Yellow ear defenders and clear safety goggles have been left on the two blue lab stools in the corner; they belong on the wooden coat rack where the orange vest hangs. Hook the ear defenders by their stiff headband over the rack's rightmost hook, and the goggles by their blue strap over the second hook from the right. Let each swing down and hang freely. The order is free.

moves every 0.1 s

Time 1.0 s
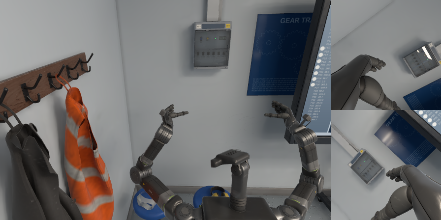C523 R641615511423488562563471572096t515488623i521606624m504606625r487607622l472604602e690702467 L517615515577488563563500422096t515512623i521394624m504394625r487393622l472396602e463692476

R500499499 L500499499
L503505499499500502500
L509515500498499505500
L516527502497498508500
L521537504496498511500
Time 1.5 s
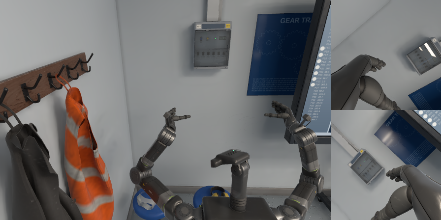C523 R641615511423488562563471572096t515488623i521606624m504606625r487607622l472604602e690702467 L521623516577495564564502423096t515512623i521394624m504394625r487393622l472396602e463693476

L525543505496498513500
R500499498 L527547505496498514500
L528548505495499514500
L528549505495499514500e502511503
L528549506496499514500e502511503
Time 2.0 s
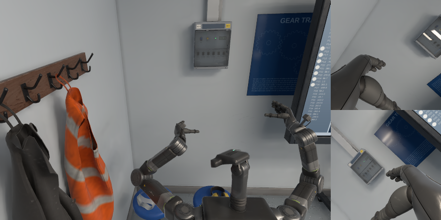C523 R641615511423488562563471572096t515488623i521606624m504606625r487607622l472604602e690702467 L534647519573517566565512425096t515512623i521394624m504394625r487393622l472396602e463700478

L527549506496500514500
L527549506496501514500
L527549506496501514500
L528549506497501513500
L528550506497501513500e511513509
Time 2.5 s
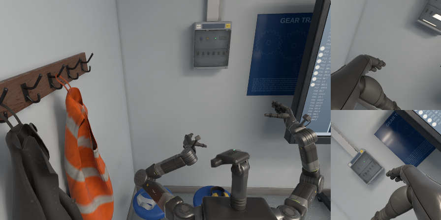C523 R641615511423488563563471572096t515488623i521606624m504606625r487607622l472604602e690702466 L547673522568537564560522423096t515512623i521394624m504394625r487393622l472396602e467706481

L527550506497502513500e511513508
L526549506497502513500e512514508
L526550506497503513500e514517509
L527550506498503513500e515517509
L527550507498503513500e516518509
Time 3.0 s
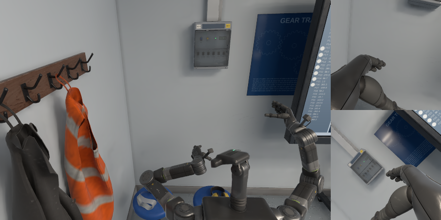C523 R641615511423488563563471572096t515488623i521606624m504606625r487607622l472604602e690702467 L560698526560554559551531420096t515512623i521394624m504394625r487393622l472396602e473714485

L526549507498504513500e516517507
L526550506498504513500e516518507
L526551506498505512500e516518506
L526550507499505512500e516518505
L525551508499506512500e516518504
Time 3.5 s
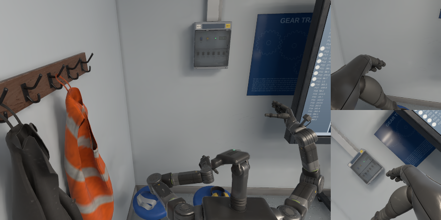C523 R641615511423488563563471572096t515488623i521606624m504606625r487607622l472604602e690702467 L573724529551567553537539416096t515512623i521394624m504394625r487393622l472396602e481722489

L525550507499506512500e517517504
L525551507498506512500e518517504
L525550507499506511500e519515503
L525551507499507511500e519515503
L525551507499508511500e520514502
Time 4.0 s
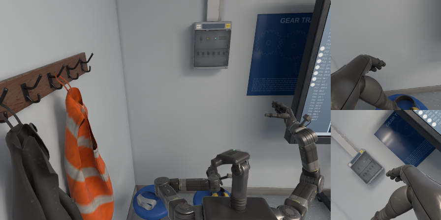C523 R641615511423488563563471572096t515488623i521606624m504606625r487607622l472604602e690702467 L586750533542578547519543412096t515512623i521394624m504394625r487393622l472396602e490730490

L525551507499508511500e521514502
L525550507499508511500e522513502
L524551507499508511500e523513502
L524549508499509510500e523512501
L523548507499509510500e524512500
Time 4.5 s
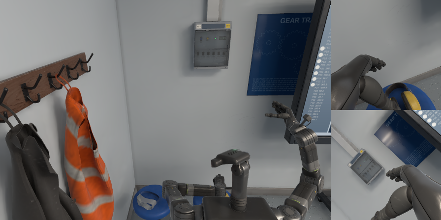C523 R641615511423488563563471572096t515488623i521606624m504606625r487607622l472604602e690702467 L598776536533586540498543410096t515512623i521394624m504394625r487393622l472396602e501736491

L520542506499508509500e522510500
L516533505499506507500e519508500
L510521503500504504500e513505500
L504509501e506502499
L500501500500501500500e501501500
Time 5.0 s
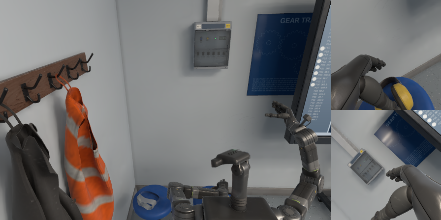C523 R641615511423488562563471572096t515488623i521606624m504606625r487607622l472604602e690702467 L604788538528589537487542410096t515512623i521394624m504394625r487393622l472396602e509740491

hold
hold
L499509502
L499523504
L498536506e508516492
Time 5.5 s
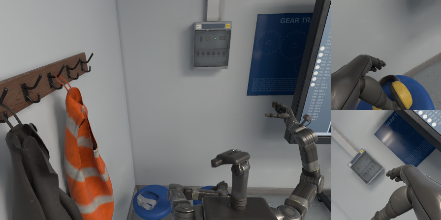C523 R641615511423488562563471572096t515488623i521606624m504606625r487607622l472604602e690702467 L604794539528589536487541410096t515512623i521394624m504394625r487393622l472396602e510742490

L499540508e510516492
L500537508e512515492
L501532507e513515492
L503526508e514512493
L504524508e516511494
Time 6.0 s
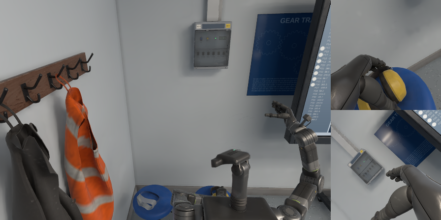C523 R641615511423488563563471572096t515488623i521606624m504606625r487607622l472604602e690702467 L605811544528589536487541410096t515512623i521394624m504394625r487393622l472396602e515749486

L505522508
L505517507
L503510504
hold
hold
hold
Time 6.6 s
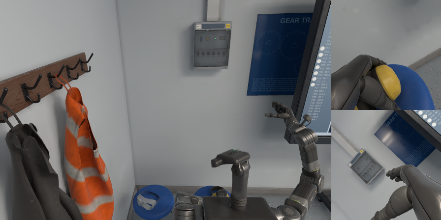C523 R641615511423488562563471572096t515488623i521606624m504606625r487607622l472604602e690702467 L606817546528589537487541410096t515512623i521394624m504394625r487393622l472396602e521753484

hold
hold
L499498499
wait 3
Lt500495501i500505501m500506500r500506500l500504502
Lt500489501i500511501m500511500r500511500l500508504
Lt500489501i500512501m500506500r500512500l500507504
Lt500500501i500509500m500498500r500512500l500505502
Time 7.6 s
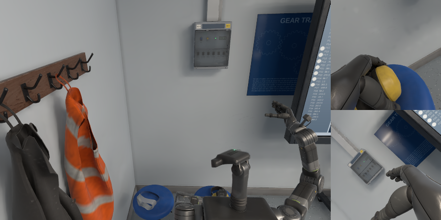C523 R641615511423488562563471572096t515488623i521606624m504606625r487607622l472604602e690702467 L606817546528589537487541410089t515505624i521403625m504399625r487403621l472402606e520753484

Lt500485503i500505502m500504501r500502500l500502501
Lt501465502i499512503m500509501r500503500
Lt501449498i499519502m500513500r501504501
Lt500457497i499524501m500515500r501507501
Lt499463497i499526501m501517500r502509501
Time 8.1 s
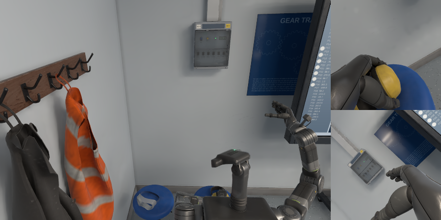C523 R641615511423488563563471572096t515488623i521606624m504606625r487607622l472604602e690702467 L606817546528589537487542410083t517497625i521401625m504396625r486401621l472404606e520753484

Lt498465497i499526502m501518500r502509501
hold
hold
L500489499
L499478499
L496463500501500500500t498465498l501500500e486483511
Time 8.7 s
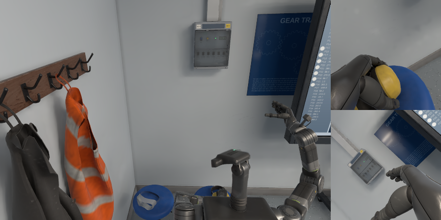C523 R641615511423488563563471572096t515488623i521606624m504606625r487607622l472604602e690702467 L607814546528589537487541410083t516498625i521401625m504397625r487402621l472404607e519751485

L491453500503499499500e481480512
L485446498507498498500e475480511
L477444498510497498500t498464498l500502501e471483507
L469446497514496497500e467487502
L463450498517495497500e465491498
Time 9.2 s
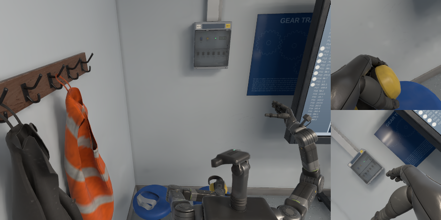C523 R641615511423488562563471572096t515488623i521606624m504606625r487607622l472604602e690702467 L598789546529582549492553415084t516498625i521402625m504397625r487402621l473405607e506743489

L459454497520494496500e464494495
L457454497521493496500e465495493
L457455497521493495500e466494491
L456455498520494495500e468494490
L457457498520494496500t497464498r503508501l499500500e469493490
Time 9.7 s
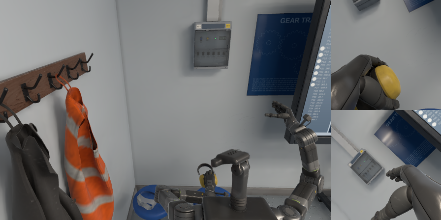C523 R641615511423488562563471572096t515488623i521606624m504606625r487607622l472604602e690702467 L578767546528560575505577437084t516498625i521402626m504397625r487402622l473405607e489740485

L457456498521494496500e471493489
L458457498521494496500e473492489
L457456498521493496500e474490489
L458456497519493496500e476489489
L459456497518492496500e477488490
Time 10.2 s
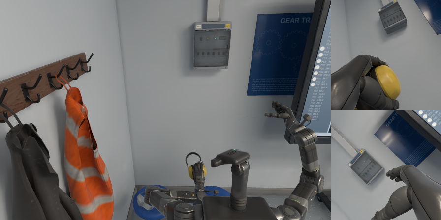C523 R641615511423488562563471572096t515488623i521606624m504606625r487607622l472604602e690702466 L557745546522529593517593467084t515499625i521402626m504398625r487402622l472405607e475735480

L460455496516492497500e479487490
L460454496514491498500e479486490
L461451495513490499500e480484490
L463452493511489499500i499525501l499498499e482483491
L464451492509488500500e483482491
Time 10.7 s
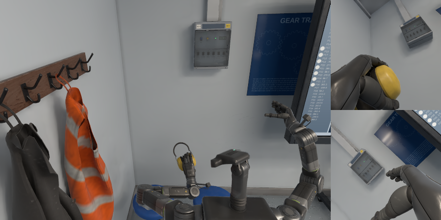C523 R641615511423488562563471572096t515488623i521606624m504606625r487607622l472604602e690702467 L538722545508506600523597492084t515499625i521402626m504398625r487402622l472405607e465728475

L464451492507488500500e483481490
L465450492506487500500e484481490
L465449491505487500500e486481490
L467449490503486501500e487479491
L467449489502486501500e488478491
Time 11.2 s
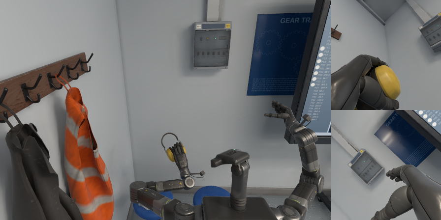C523 R641615511423488562563471572096t515488623i521606624m504606625r487607622l472604602e690702467 L520698541486497599523597506084t515499625i521403626m504398625r487402622l472405607e457719470

L468447488501485501500e489477492
L468448488500485501500e491478492
L470447488498484501500e493477494
L469446488497484501500e494477494
L470446487497484501500e496476495
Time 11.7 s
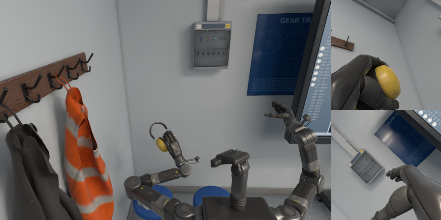C523 R641615511423488562563471572096t515488623i521606624m504606625r487607622l472604602e690702467 L503673536462498592520598510084t515499625i521403626m504398625r487402622l472405607e453707467

R500499499 L470446486496483502500e496476495
L471446486495483501500e499474497
L472447486494483501500
L472446486493483501500l499500500
L472445485492482501500
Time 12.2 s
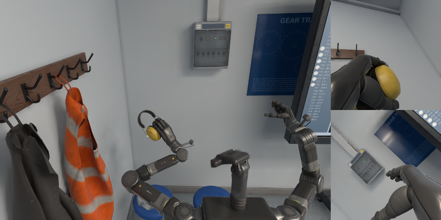C523 R641615511423488562563471572096t515488623i521606624m504606625r487607622l472604602e690702467 L489650530440504580516598507084t515499625i521403626m504398625r487402622l472404607e452695465

L472445485492482501500e507471502
L473445485492482501500e510468501
L473446485491482501500
L474446485490482501500
L475448485490482500500
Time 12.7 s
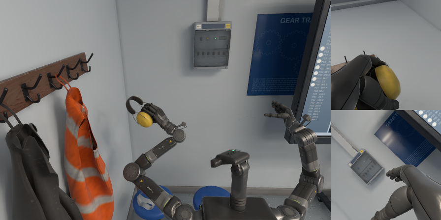C523 R641615511423488563563471572096t515488623i521606624m504606625r487607622l472604602e690702467 L473622522417515553514599495084t515499625i521403626m504398625r487402622l472405607e457681466

L477452486490483500500e514470500
L481460488492486500500e512474498
L485468490493489501500
L492482494
L497491497
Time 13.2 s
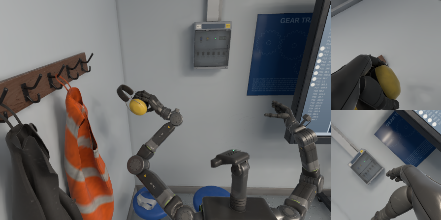C523 R641615511423488563563471572096t515488623i521606624m504606625r487607622l472604602e690702467 L464605517407521532517598485084t515499625i521403626m504398625r487402622l472405607e463670466

hold
hold
hold
Lt499464498i498524501m500517500r503508501
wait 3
L496488498500499501500
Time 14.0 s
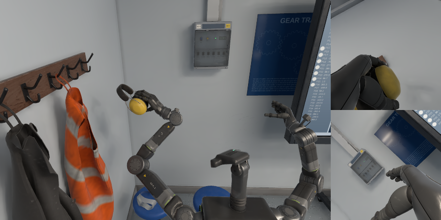C523 R641615511423488563563471572096t515488623i521606624m504606625r487607622l472604602e690702467 L464604517407520532516598486084t515499625i521403626m504398626r487403622l472405607e462670466

L491475499500499503500
L486461498500500504500
L482453499500501505500
L480448498500500506500e510480494
L479446499501500507500e512478493
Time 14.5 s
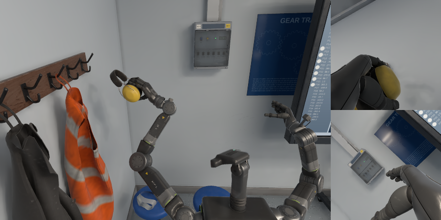C523 R641615511423488562563471572096t515488623i521606624m504606625r487607622l472604602e690702467 L456584517406513531509599486084t515499625i521403626m504398626r487403622l472405607e466663465

L479446499501500507500e515477494
L478447500501501507500e518477495
L473451500501500507500e518479494
L469458500501500508500
L463471501500500508500
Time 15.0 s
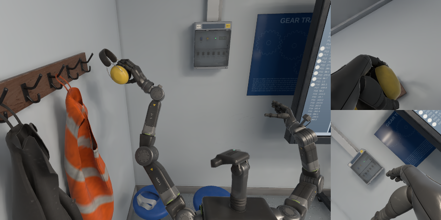C523 R641615511423488563563471572096t515488623i521606624m504606625r487607622l472604602e690702467 L443561518405503531499599487084t515499625i521403626m504398626r487403622l472405607e475652462

L458482501500501508500
L454495502501501507500
L453504502501500507500
L459512502500500507500
L466515501500500508500
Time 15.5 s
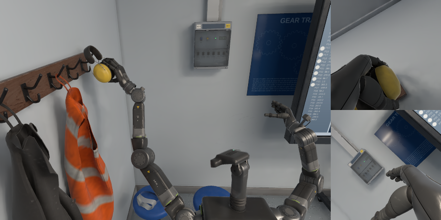C523 R641615511423489562563471572096t515488623i521606624m504606625r487607622l472604602e690702467 L421561520405492531487598487084t515499625i521403626m504398626r487403622l472405607e470654460

L474517499501500509500e471524492
L479519499501500510500
L483520498501500510500
L486521498500500510500
L488521498500500510500
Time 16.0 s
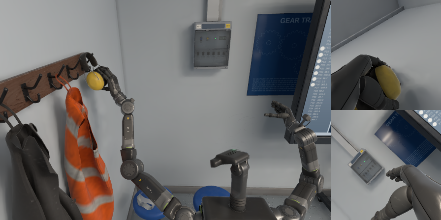C523 R641615511423489562563471572096t515488623i521606624m504606625r487607622l472604602e690702467 L412571520408476531471595489084t515499625i521403626m504398626r487403622l472405607e457667456

L489520498500500509500
L489518498500500508500
L491515498500500507500
L495508498500500505500
hold
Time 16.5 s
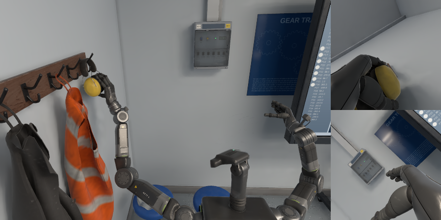C523 R640615511423489562563471572096t515488623i521606624m504606625r487607622l472604602e690702467 L407578520412465531460591489084t514499625i521403626m504398626r487402622l472405607e449677453

Lt500464498i498525501m501517500r503507500l500499500
hold
hold
L501500499t500482501i499512502m500509501r502504501l500501500
L502500498t500501500i500501500m499500500r500500501
Li500499500m500499500r500499500l500499500
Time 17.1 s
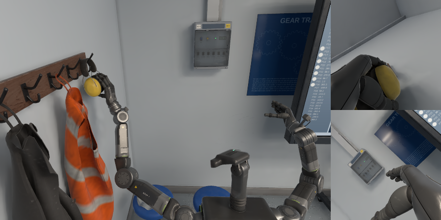C523 R641615511423489562563471572096t515488623i521606624m504606625r487607622l472604602e690702467 L407578520412465531460591489087t514501625i521400625m504396626r487400622l472405607e449678453

L503499499t500501500m500499500r500499500l499497499
L504499499t501501500i500499500m500499500r501499500
L505499499t501502500r501498500l500498499
L505499498t501510499i500497500m500499500r501494500l500493496
L506499497501500500500t501510498i500495499r500494500
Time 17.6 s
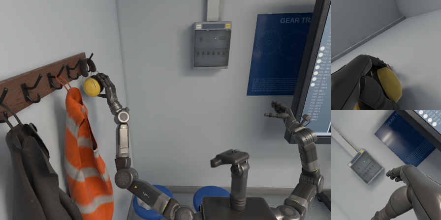C523 R641615511423489563563471572096t515488623i521606624m504606625r487607622l472604602e690702467 L409578520411465531460591489096t515508624i521397625m504394626r488395622l472398604e449678453

L510500496
L516501495t500502500
L525502494r500501500l501500500e495503491
L532504492e495504493
L538505491e495505493
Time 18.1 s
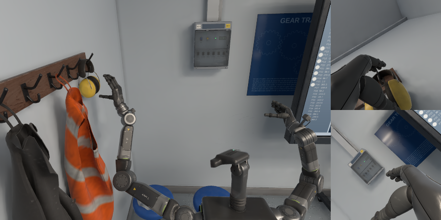C523 R641615511423488563563471572096t515488623i521606624m504606625r487607622l472604602e690702467 L419580517411465531461591490096t515512623i521396625m504394626r487394622l472396602e447680450

L539506492
L534504493l499500500
L525503494
L514500496
hold
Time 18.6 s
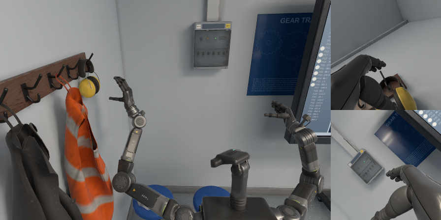C523 R641615511423488562563471572096t515488623i521606624m504606625r487607622l472604602e690702466 L432583515411465531461591490096t515512623i521396625m504394626r487394622l472396602e446681449

L502499498
hold
hold
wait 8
R501504500e507503495 L501503501e502511510
R501514503e514508489 L502512504499500500500e505529525
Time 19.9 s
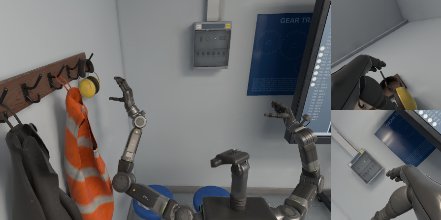C523 R641615511423488562563471572096t515488623i521606624m504606625r487607622l472604602e690702466 L432583515411465531461591490096t515512623i521396625m504394626r487394622l472396602e446682450

R501524505499500500500e517516488 L502523507e508545537
R501528504e516520490 L501528505499500500500e509551538
R501528500e513522493 L500528500e511551538
R501524496e510520497 L500523495e513545537
R501515493e505515503 L499514491e517535537
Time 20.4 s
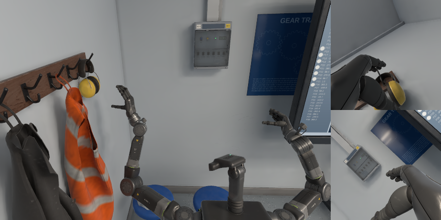C523 R641629513423489563563472573096t515488623i521606624m504606625r487607622l472604602e698712461 L432596518412466532461591488096t515512623i521396625m504394626r487394622l472396602e451705468

R500505491501500500500e502507504 L500505489502500500500e518523534
R500498492e501501501 L500498491e514510523
hold
R501498497
hold
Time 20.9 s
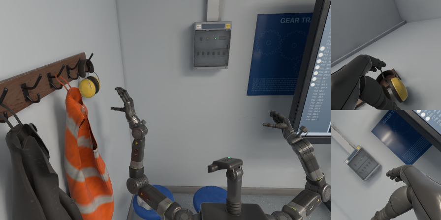C523 R641630511423488563563471572096t515488623i521606624m504606625r487607622l472604602e698713462 L432597515412465531461591490096t515512623i521396625m504394626r487394622l472396602e456710477

hold
hold
hold
L501499498
hold
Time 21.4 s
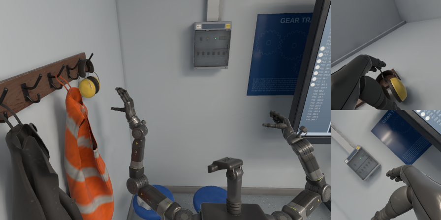C523 R641630511423489563563471572096t515488623i521606624m504606625r487607622l472604602e698713462 L432597515412466531461591489096t515512623i521396625m504394626r487394622l472396602e457711477

L500499498
hold
hold
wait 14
L502509501499502497500
L504521503498504493500
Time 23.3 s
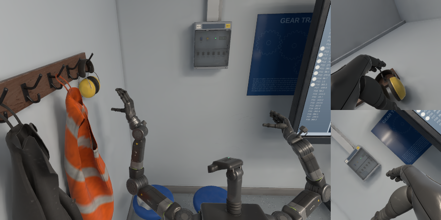C523 R641630511423489563563471572096t515488623i521606624m504606625r487607622l472604602e698713462 L432600516411468533463592489096t515512623i521396625m504394626r487394622l472396602e456711477

L505534506496506489500
L505542508494508486500
L506549509493510485500
L506551509493511485500
L506553509492511484500e492524490
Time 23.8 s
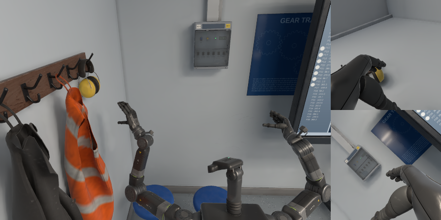C523 R641630511423489563563471572096t515488623i521606624m504606625r487607622l472604602e698713462 L435623521413492549482597484096t515512623i521396625m504394626r487394622l472396602e453722475

L505553508492511484500e491522487
L506554508491511485500
L505554508491511486500
L505554507491511487500
L505555507491512487500
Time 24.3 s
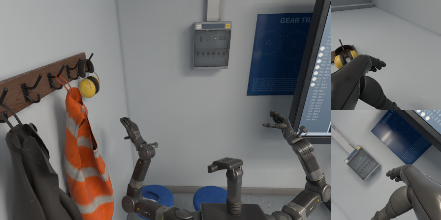C523 R641630511423489563563471572096t515488623i521606624m504606625r487607622l472604602e698713462 L438652526425519563500596471096t515512623i521396625m504394626r487394622l472396602e449734467

L504555506491512487500
L504555506491512488500
L504555505491512489500
L504555505491512490500
L503556505490513490500
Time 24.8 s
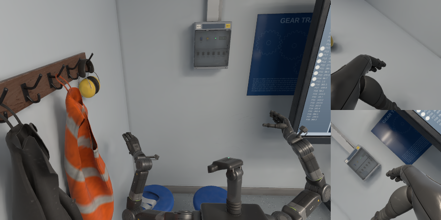C523 R641630511423489563563471572096t515488623i521606624m504606625r487607622l472604602e698713462 L440680529445542573510589456096t515512623i521396625m504394626r487394622l472396602e449751459

L503556505490513491500
L503556504490513492500
L503556503491513492500
L503556502491514493500
L503556502491514493500
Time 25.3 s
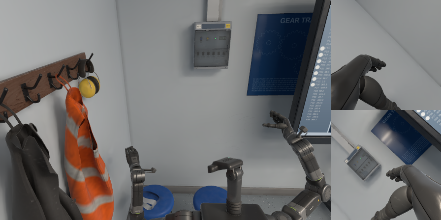C523 R641630511423489563563471572096t515488623i521606624m504606625r487607622l472604602e698713462 L443709532469559575508580440096t515512623i521396625m504394626r487394622l472396602e456770452

L503556502491514494500
L503557502491515495500e517527481
L502557501491515495500e516523481
L502557500491515496500l501500500e514520480
L502556500492516497500e512516480
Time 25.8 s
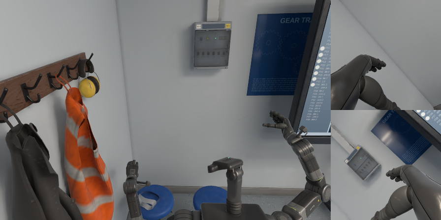C523 R641630511423489563563471572096t515488623i521606624m504606625r487607622l472604602e698713462 L445738532492571570498570428096t515512623i521396625m504394626r487394622l472396602e464782443

L503557500492516497500e510513482
L502557499492516497500e508510484
L502557498492517498500l499500500e506508487
L502556498493517499500
L502557498493517500500
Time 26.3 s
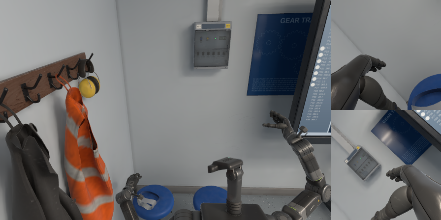C523 R641630511423489563563471572096t515488623i521606624m504606625r487607622l472604602e698713462 L447767532513580559478560423096t515512623i521396625m504394626r487394622l472396602e468787435

L502555497493517500500
L502552496494516501500
L502544496495514501500
L502533497496511501500
L501518498
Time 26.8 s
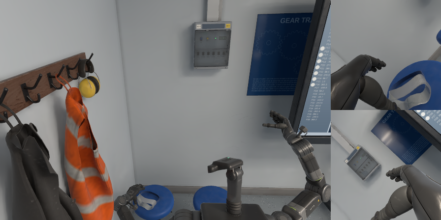C523 R641630511423489563563471572096t515488623i521606624m504606625r487607622l472604602e698713462 L448789530525584547460553426096t515512623i521396625m504394626r487394622l472396602e468787434

L501506499499503500500
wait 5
L500499500
hold
hold
L500498500
hold
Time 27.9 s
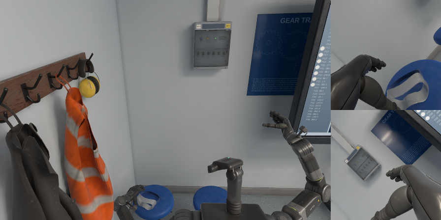C523 R641630511423489563563471572096t515488623i521606624m504606625r487607622l472604602e698713462 L448790530525585547459553426096t515512623i521396625m504394626r487394622l472396602e467787434

hold
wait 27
L503509502t500490502i500506501m500505500r500505500l501504502
L505520506t500484502i500511501m500511500r500511500l501508504
L507530510t500485501i500510500m500511500r500511500
L507533512i500506499m500511500r500511500l500505503
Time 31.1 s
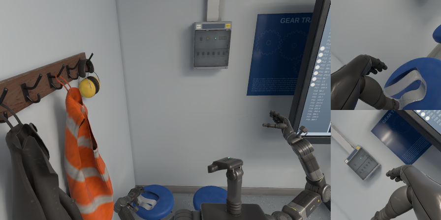C523 R641630511423489563563471572096t515488623i521606624m504606625r487607622l472604602e698713462 L449796533525585547459553426077t515498625i521407626m504404626r487404622l473402606e469788435

L507531511t500499499i500500499m500505500r500504500l500507503
L507527510t500500499i500503500m500505500r500504500
L507522510t500496500i500501500m501500500
L507522510t500489500i500504500m500502499
L506518510t500500501i500499500m500500499
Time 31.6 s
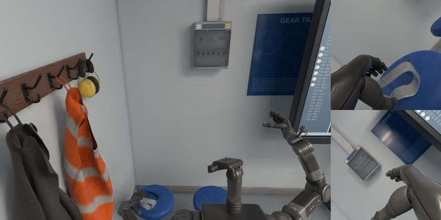C523 R641630511423489563563471572096t515488623i521606624m504606625r487607622l472604602e698713462 L453810538526585547459553426066t515491624i521410626m504410625r488410622l473409608e474791439

L505516508t500504500i500501500m500501500
L503509505
hold
hold
hold
Lt500495500i500504500m500506500r500505500l500508501
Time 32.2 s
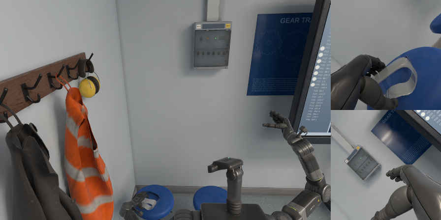C523 R641630511423489563563471572096t515488623i521606624m504606625r487607622l472604602e698713462 L454815540525585547459553426069t515495624i521411626m504411625r488410622l473409608e475791441

Lt500489500i500510500m500511500r500510500l500514501
Lt500488500i500510500m500512500r500511500l500513500
Lt500501500i500511500m500512500r500512500l500498500
Li500499500m500512500r500505500
Lm500512500r500499499
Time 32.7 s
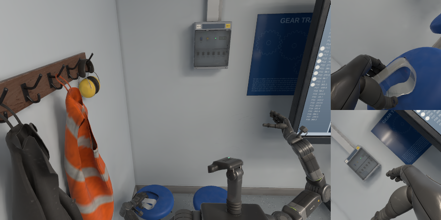C523 R641630511423489563563471572096t515488623i521606624m504606625r487607622l472604602e698713462 L454814541525585547459553426052t515492625i521422626m504428625r487423622l472416609e475791441

Lt500483499i500507499m500500499r500502499
Lt502469495i500518497m500501498r500504499l500501500
Lt503459490i499523495m500505496r500505499
Li499520496m500508497r500506499l500503500
Lt502460488i500522495m500512496
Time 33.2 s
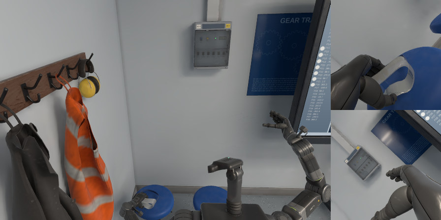C523 R641630511423489563563471572096t515488623i521606624m504606625r487607622l472604602e698713462 L454815540525585547459553426043t516486624i520425625m504431624r487424621l473415609e475791441

Li500523495l500503501
Lt502460488r500506499l500504501
Lm500511497l500503500
Lt502459487l500501500
L500498500
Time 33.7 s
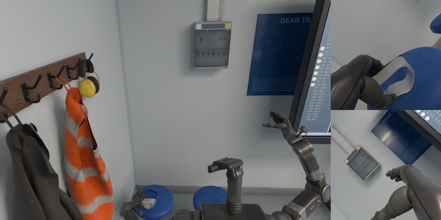C523 R641630511423489563563471572096t515488623i521606624m504606625r487607622l472604602e698713462 L454814540525585547459553426041t516486625i520427625m504433624r487425621l472417609e475791441

L500491500m501510497l500503500
L500480499
L500466499501499500500
L500456498502498501500t501459486i501523494m500513496r501505499l500503500e496498498
L500447497504496501500
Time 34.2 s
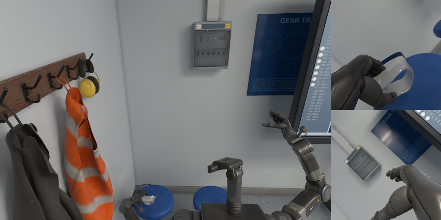C523 R641630511423489563563471572096t515488623i521606624m504606625r487607622l472604602e698713462 L454804540524584548460554426037t517483624i520428625m504434625r487426621l473418609e473790440

L500442496507494502500
L501440495509492502500t499459486l499504500
L501440494511490503500
L501441493513488503500
L501442493515487504500e511507499
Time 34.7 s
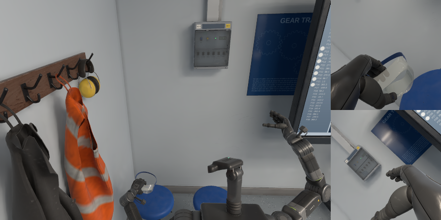C523 R641630511423489563563471572096t515488623i521606624m504606625r487607622l472604602e698713462 L454775539513577563468563429037t517484625i520429625m504435625r488427621l473419609e474791437

L501442493515486504500t499458486r500504500l500505501e512507503
L501441493515486504500e511505507
L501441493515486504500e509503510
L501441493515486504500r500505499l500503500e508502514
L502442493515486504500e507500518
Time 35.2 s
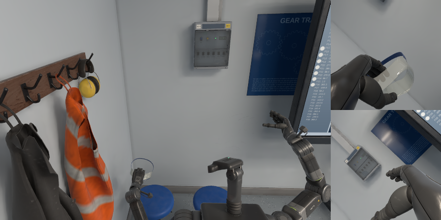C523 R641630511423489563563471572096t515488623i521606624m504606625r487607622l472604602e698713462 L453747536491559580479578441037t517484625i520429625m504435625r488427621l473420609e478793440

L502442492514486504500e507498522
L502442491514486504500t498458485l499503500e506495526
L502441489513485503500e505492530
L502443487512485503500e503489533
L503442485511485503500e501484536
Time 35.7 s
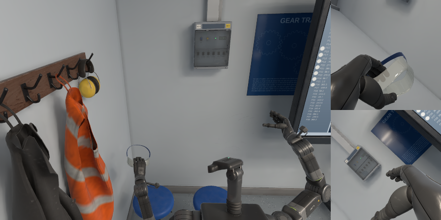C523 R641630511423489563563471572096t515488623i521606624m504606625r487607622l472604602e698713462 L453718532467539586487588455037t516484625i520430625m504435625r488427621l473419609e481790454

L503443484509485502500e499479538
L504442482509485502500e496474539
L504443480508485502500e493469538
L504444479507484501500e491464538
L503444478507484501500e489457536
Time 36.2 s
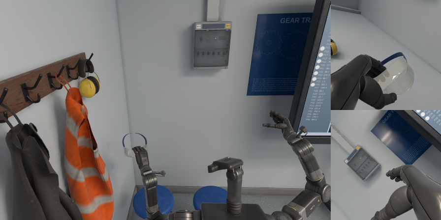C523 R641630511423489563563471572096t515488623i521606624m504606625r487607622l472604602e698713462 L454690524445526579495594465037t516484625i520430625m504435625r488427621l473419609e478776472

L504445477506485501500t498457485m501511496l500504500e488453534
L504445476505485500500
L504445475505484500500
L504445474505484500500
L504446474505485499500
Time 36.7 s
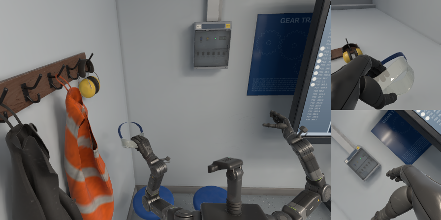C523 R641630511423488563563471572096t515488623i521606624m504606625r487607622l472604602e698713462 L455664512426520564503596474037t516484625i520430625m505435625r488427621l473419609e473751487

L504446473504485499500
L505446472503485499500
L505446471503485499500
L505447470503485498500
L505447470502485498500
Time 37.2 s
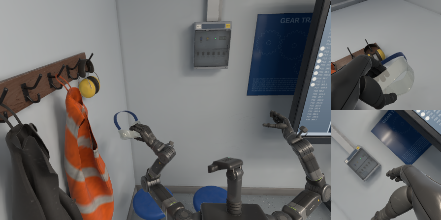C523 R641630511423488563563471572096t515488623i521606624m504606625r487607622l472604602e698713462 L456638498412519544512597480037t516484625i520430625m505435625r488427621l473419609e473720493

L505447470502485497500t497457485l498505501
L504448469502485497500
L504449469502485498500
L504451470501486498500l499504500
L504455472501487498500
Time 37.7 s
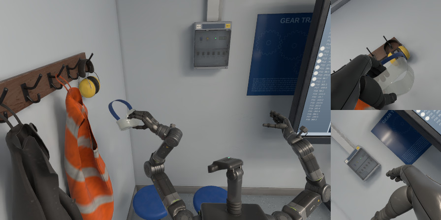C523 R641630511423488563563471572096t515488623i521606624m504606625r487607622l472604602e698713462 L458613483405524521521597487037t516484625i520430625m505435625r488427621l472419609e480692490

L503462475501489498500
L502470480501491498500
L501482488
Le498494495
hold
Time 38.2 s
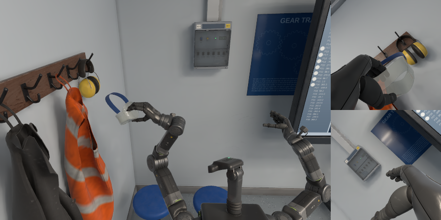C523 R641630511423488563563471572096t515488623i521606624m504606625r487607622l472604602e698713462 L459601475404527509526596491037t516484625i520430625m505435625r488427621l473419609e485680486

hold
L499499498
R500495497501500500500 L499495496e509499505
R499487494e502489492 L499487493501500500500e524493510
R499479493e503480487 L500481493e535487513
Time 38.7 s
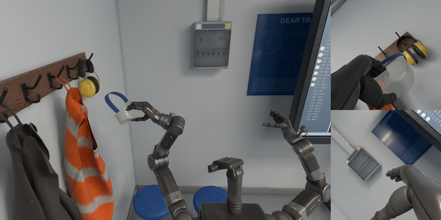C523 R641628511423488562563471572096t515488623i521606624m504606625r487607622l472604602e698712461 L458600474404526510525596491037t516484625i520430625m505435625r488427621l473419609e488679487

R500477495e502478486 L501479496e536486511
R500485501e502485490 L500485501e533492511
R500496506e501495495 L499494507499499500500e529499510
R499501507499500500500 L499500508e519503507
Li501521494m499510497l499505501
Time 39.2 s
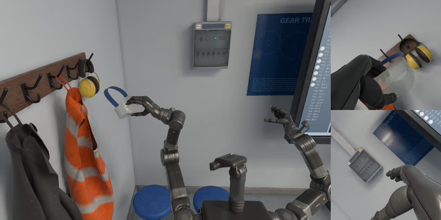C523 R641623511423488563563471572096t515488623i521606624m504606625r487607622l472604602e699705457 L459594475404527509526596491037t516484625i520430625m505435625r488427621l473419609e503676491

R499498498
L498498495500500500500
Ll499504500
R499498498 L498492498
R499499500 L494481500501499500500
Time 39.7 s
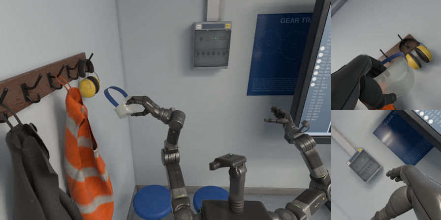C523 R641623511423488562563471572096t515488623i521606624m504606625r487607622l472604602e699705457 L459593474404526509526596491037t515485625i521430625m504435625r488427621l473419609e503675491

L490467500502499501500
L486455499503498501500
L484447498504498502500
L483443498504498502500
L480445499504499502500
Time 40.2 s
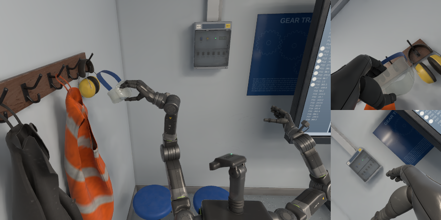C523 R641623511423488562563471572096t515488623i521606624m504606625r487607622l472604602e699705457 L452572475403525507525597496037t515485625i521430625m504435625r488427621l473419609e503659479

L475449499504499503500
L469459499503499504500
L461473500502499505500
L454487500502499505500
L451500501501500506500
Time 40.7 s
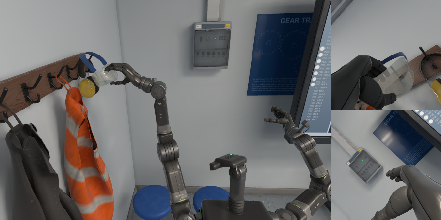C523 R641623511423488562563471572096t515488623i521606624m504606625r487607622l472604602e699705457 L437555475402520506520598500037t515485625i521430625m504435625r488427621l473419609e499646461

L454509500501501507500
L462515500500501508500
L470518499500500508500
L477520499500500509500
L480521497500500510500
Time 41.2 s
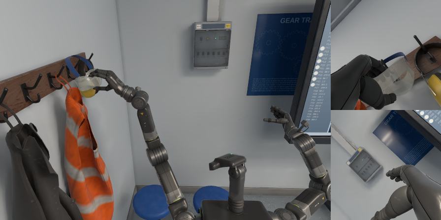C523 R641623511423488562563471572096t515488623i521606624m504606625r487607622l472604602e699705457 L419562476401508507508600501037t515485625i521430625m504435625r488427621l473419609e485658470

L483522497500500510500
L484523498501500510500
L485523499501500510500t499457485r499505499l498505501
L486522498500500509500
L488519498500500508500
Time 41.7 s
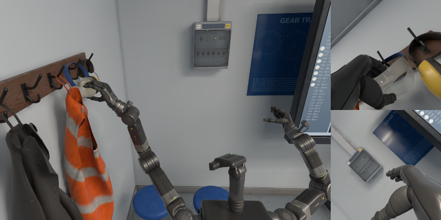C523 R641623511423488562563471572096t515488623i521606624m504606625r487607622l472604602e699705457 L411573476401490507490600501037t515485624i521430625m504435625r487427621l472419609e473677478

L492514498500500506500
hold
L500501498t500457485l498503500
hold
hold
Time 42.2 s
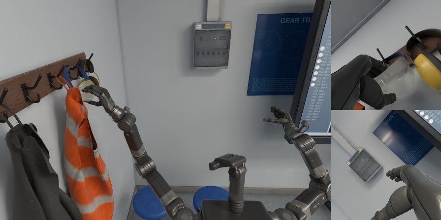C523 R641623511423488562563471572096t515488623i521606624m504606625r487607622l472604602e699705457 L409576476401485507485599501037t515485624i521430625m504435625r487426621l472418609e469683478

Lt499465490i500517496m501509497r500504500l499504500
Lt499486498i500506499m500503499r500502500l500501500
L501500499t500501500i500499500m500499500r500499500l500499500
L502500499t500501500i500499500
Lt500501500i500498500m500498500r500498500l499498500
L503499498t500501500i500498500m500498500r500497500l500497500
L504499498t500503500i500495500m500494500r500495500
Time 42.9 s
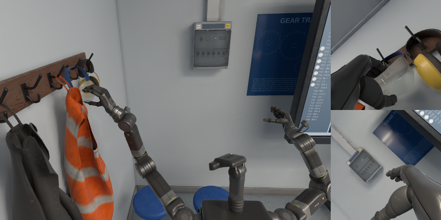C523 R641623511423488562563471572096t515488623i521606624m504606625r487607622l472604602e699705457 L410577476401485507485599501043t515488625i521427626m504432626r487424622l472416609e469683479

L506499498t500506499i500491500m500486500r500490500l501495500
L510499498t500508500i500487500m500484500r500486500l500492499
L515499497t500511500i500484500m500482500r500484500l500489497
L523500497t500513500i500483500m500482500r500484500l500488495
L530501497t500514499i500483499m500482500r500487500l500491496
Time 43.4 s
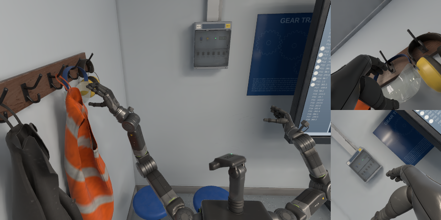C523 R641623511423488562563471572096t515488623i521606624m504606625r487607622l472604602e699705457 L416577475401485507485599501079t515502625i521406626m504408626r487403622l473402606e471684480

L538501497t500511498i500488498m500485499l499493496
L545502496r500495500
L551502496
L551503496t500501500m500499500
L546503496
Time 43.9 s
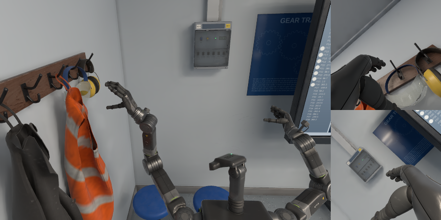C523 R641623511423488562563471572096t515488623i521606624m504606625r487607622l472604602e699705457 L437578474401485507485599501096t515513623i521394624m504394625r487394622l473398604e479685487

L540502496e515499508
L530501496e511498505
L522501497
L512501498
hold
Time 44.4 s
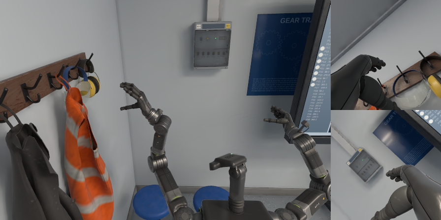C523 R641623511423488562563471572096t515488623i521606624m504606625r487607622l472604602e699705457 L452580473401485507485599501096t515513623i521394624m504394625r487393622l473398604e485684489

hold
hold
hold
hold
hold
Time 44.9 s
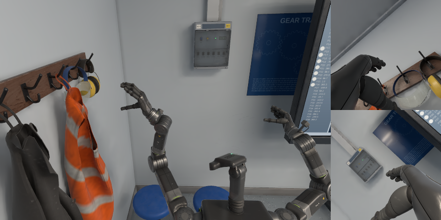C523 R641623511423488562563471572096t515488623i521606624m504606625r487607622l472604602e699705457 L452580473401485507485599501096t515513623i521394624m504394625r487394622l473398604e485684489

L499499498
hold
hold
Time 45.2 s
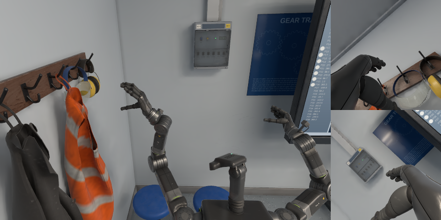C523 R641623511423488562563471572096t515488623i521606624m504606625r487607622l472604602e699705457 L452580473401485507485599501096t515513623i521394624m504394625r487393622l473398604e485684489

L499500498
done
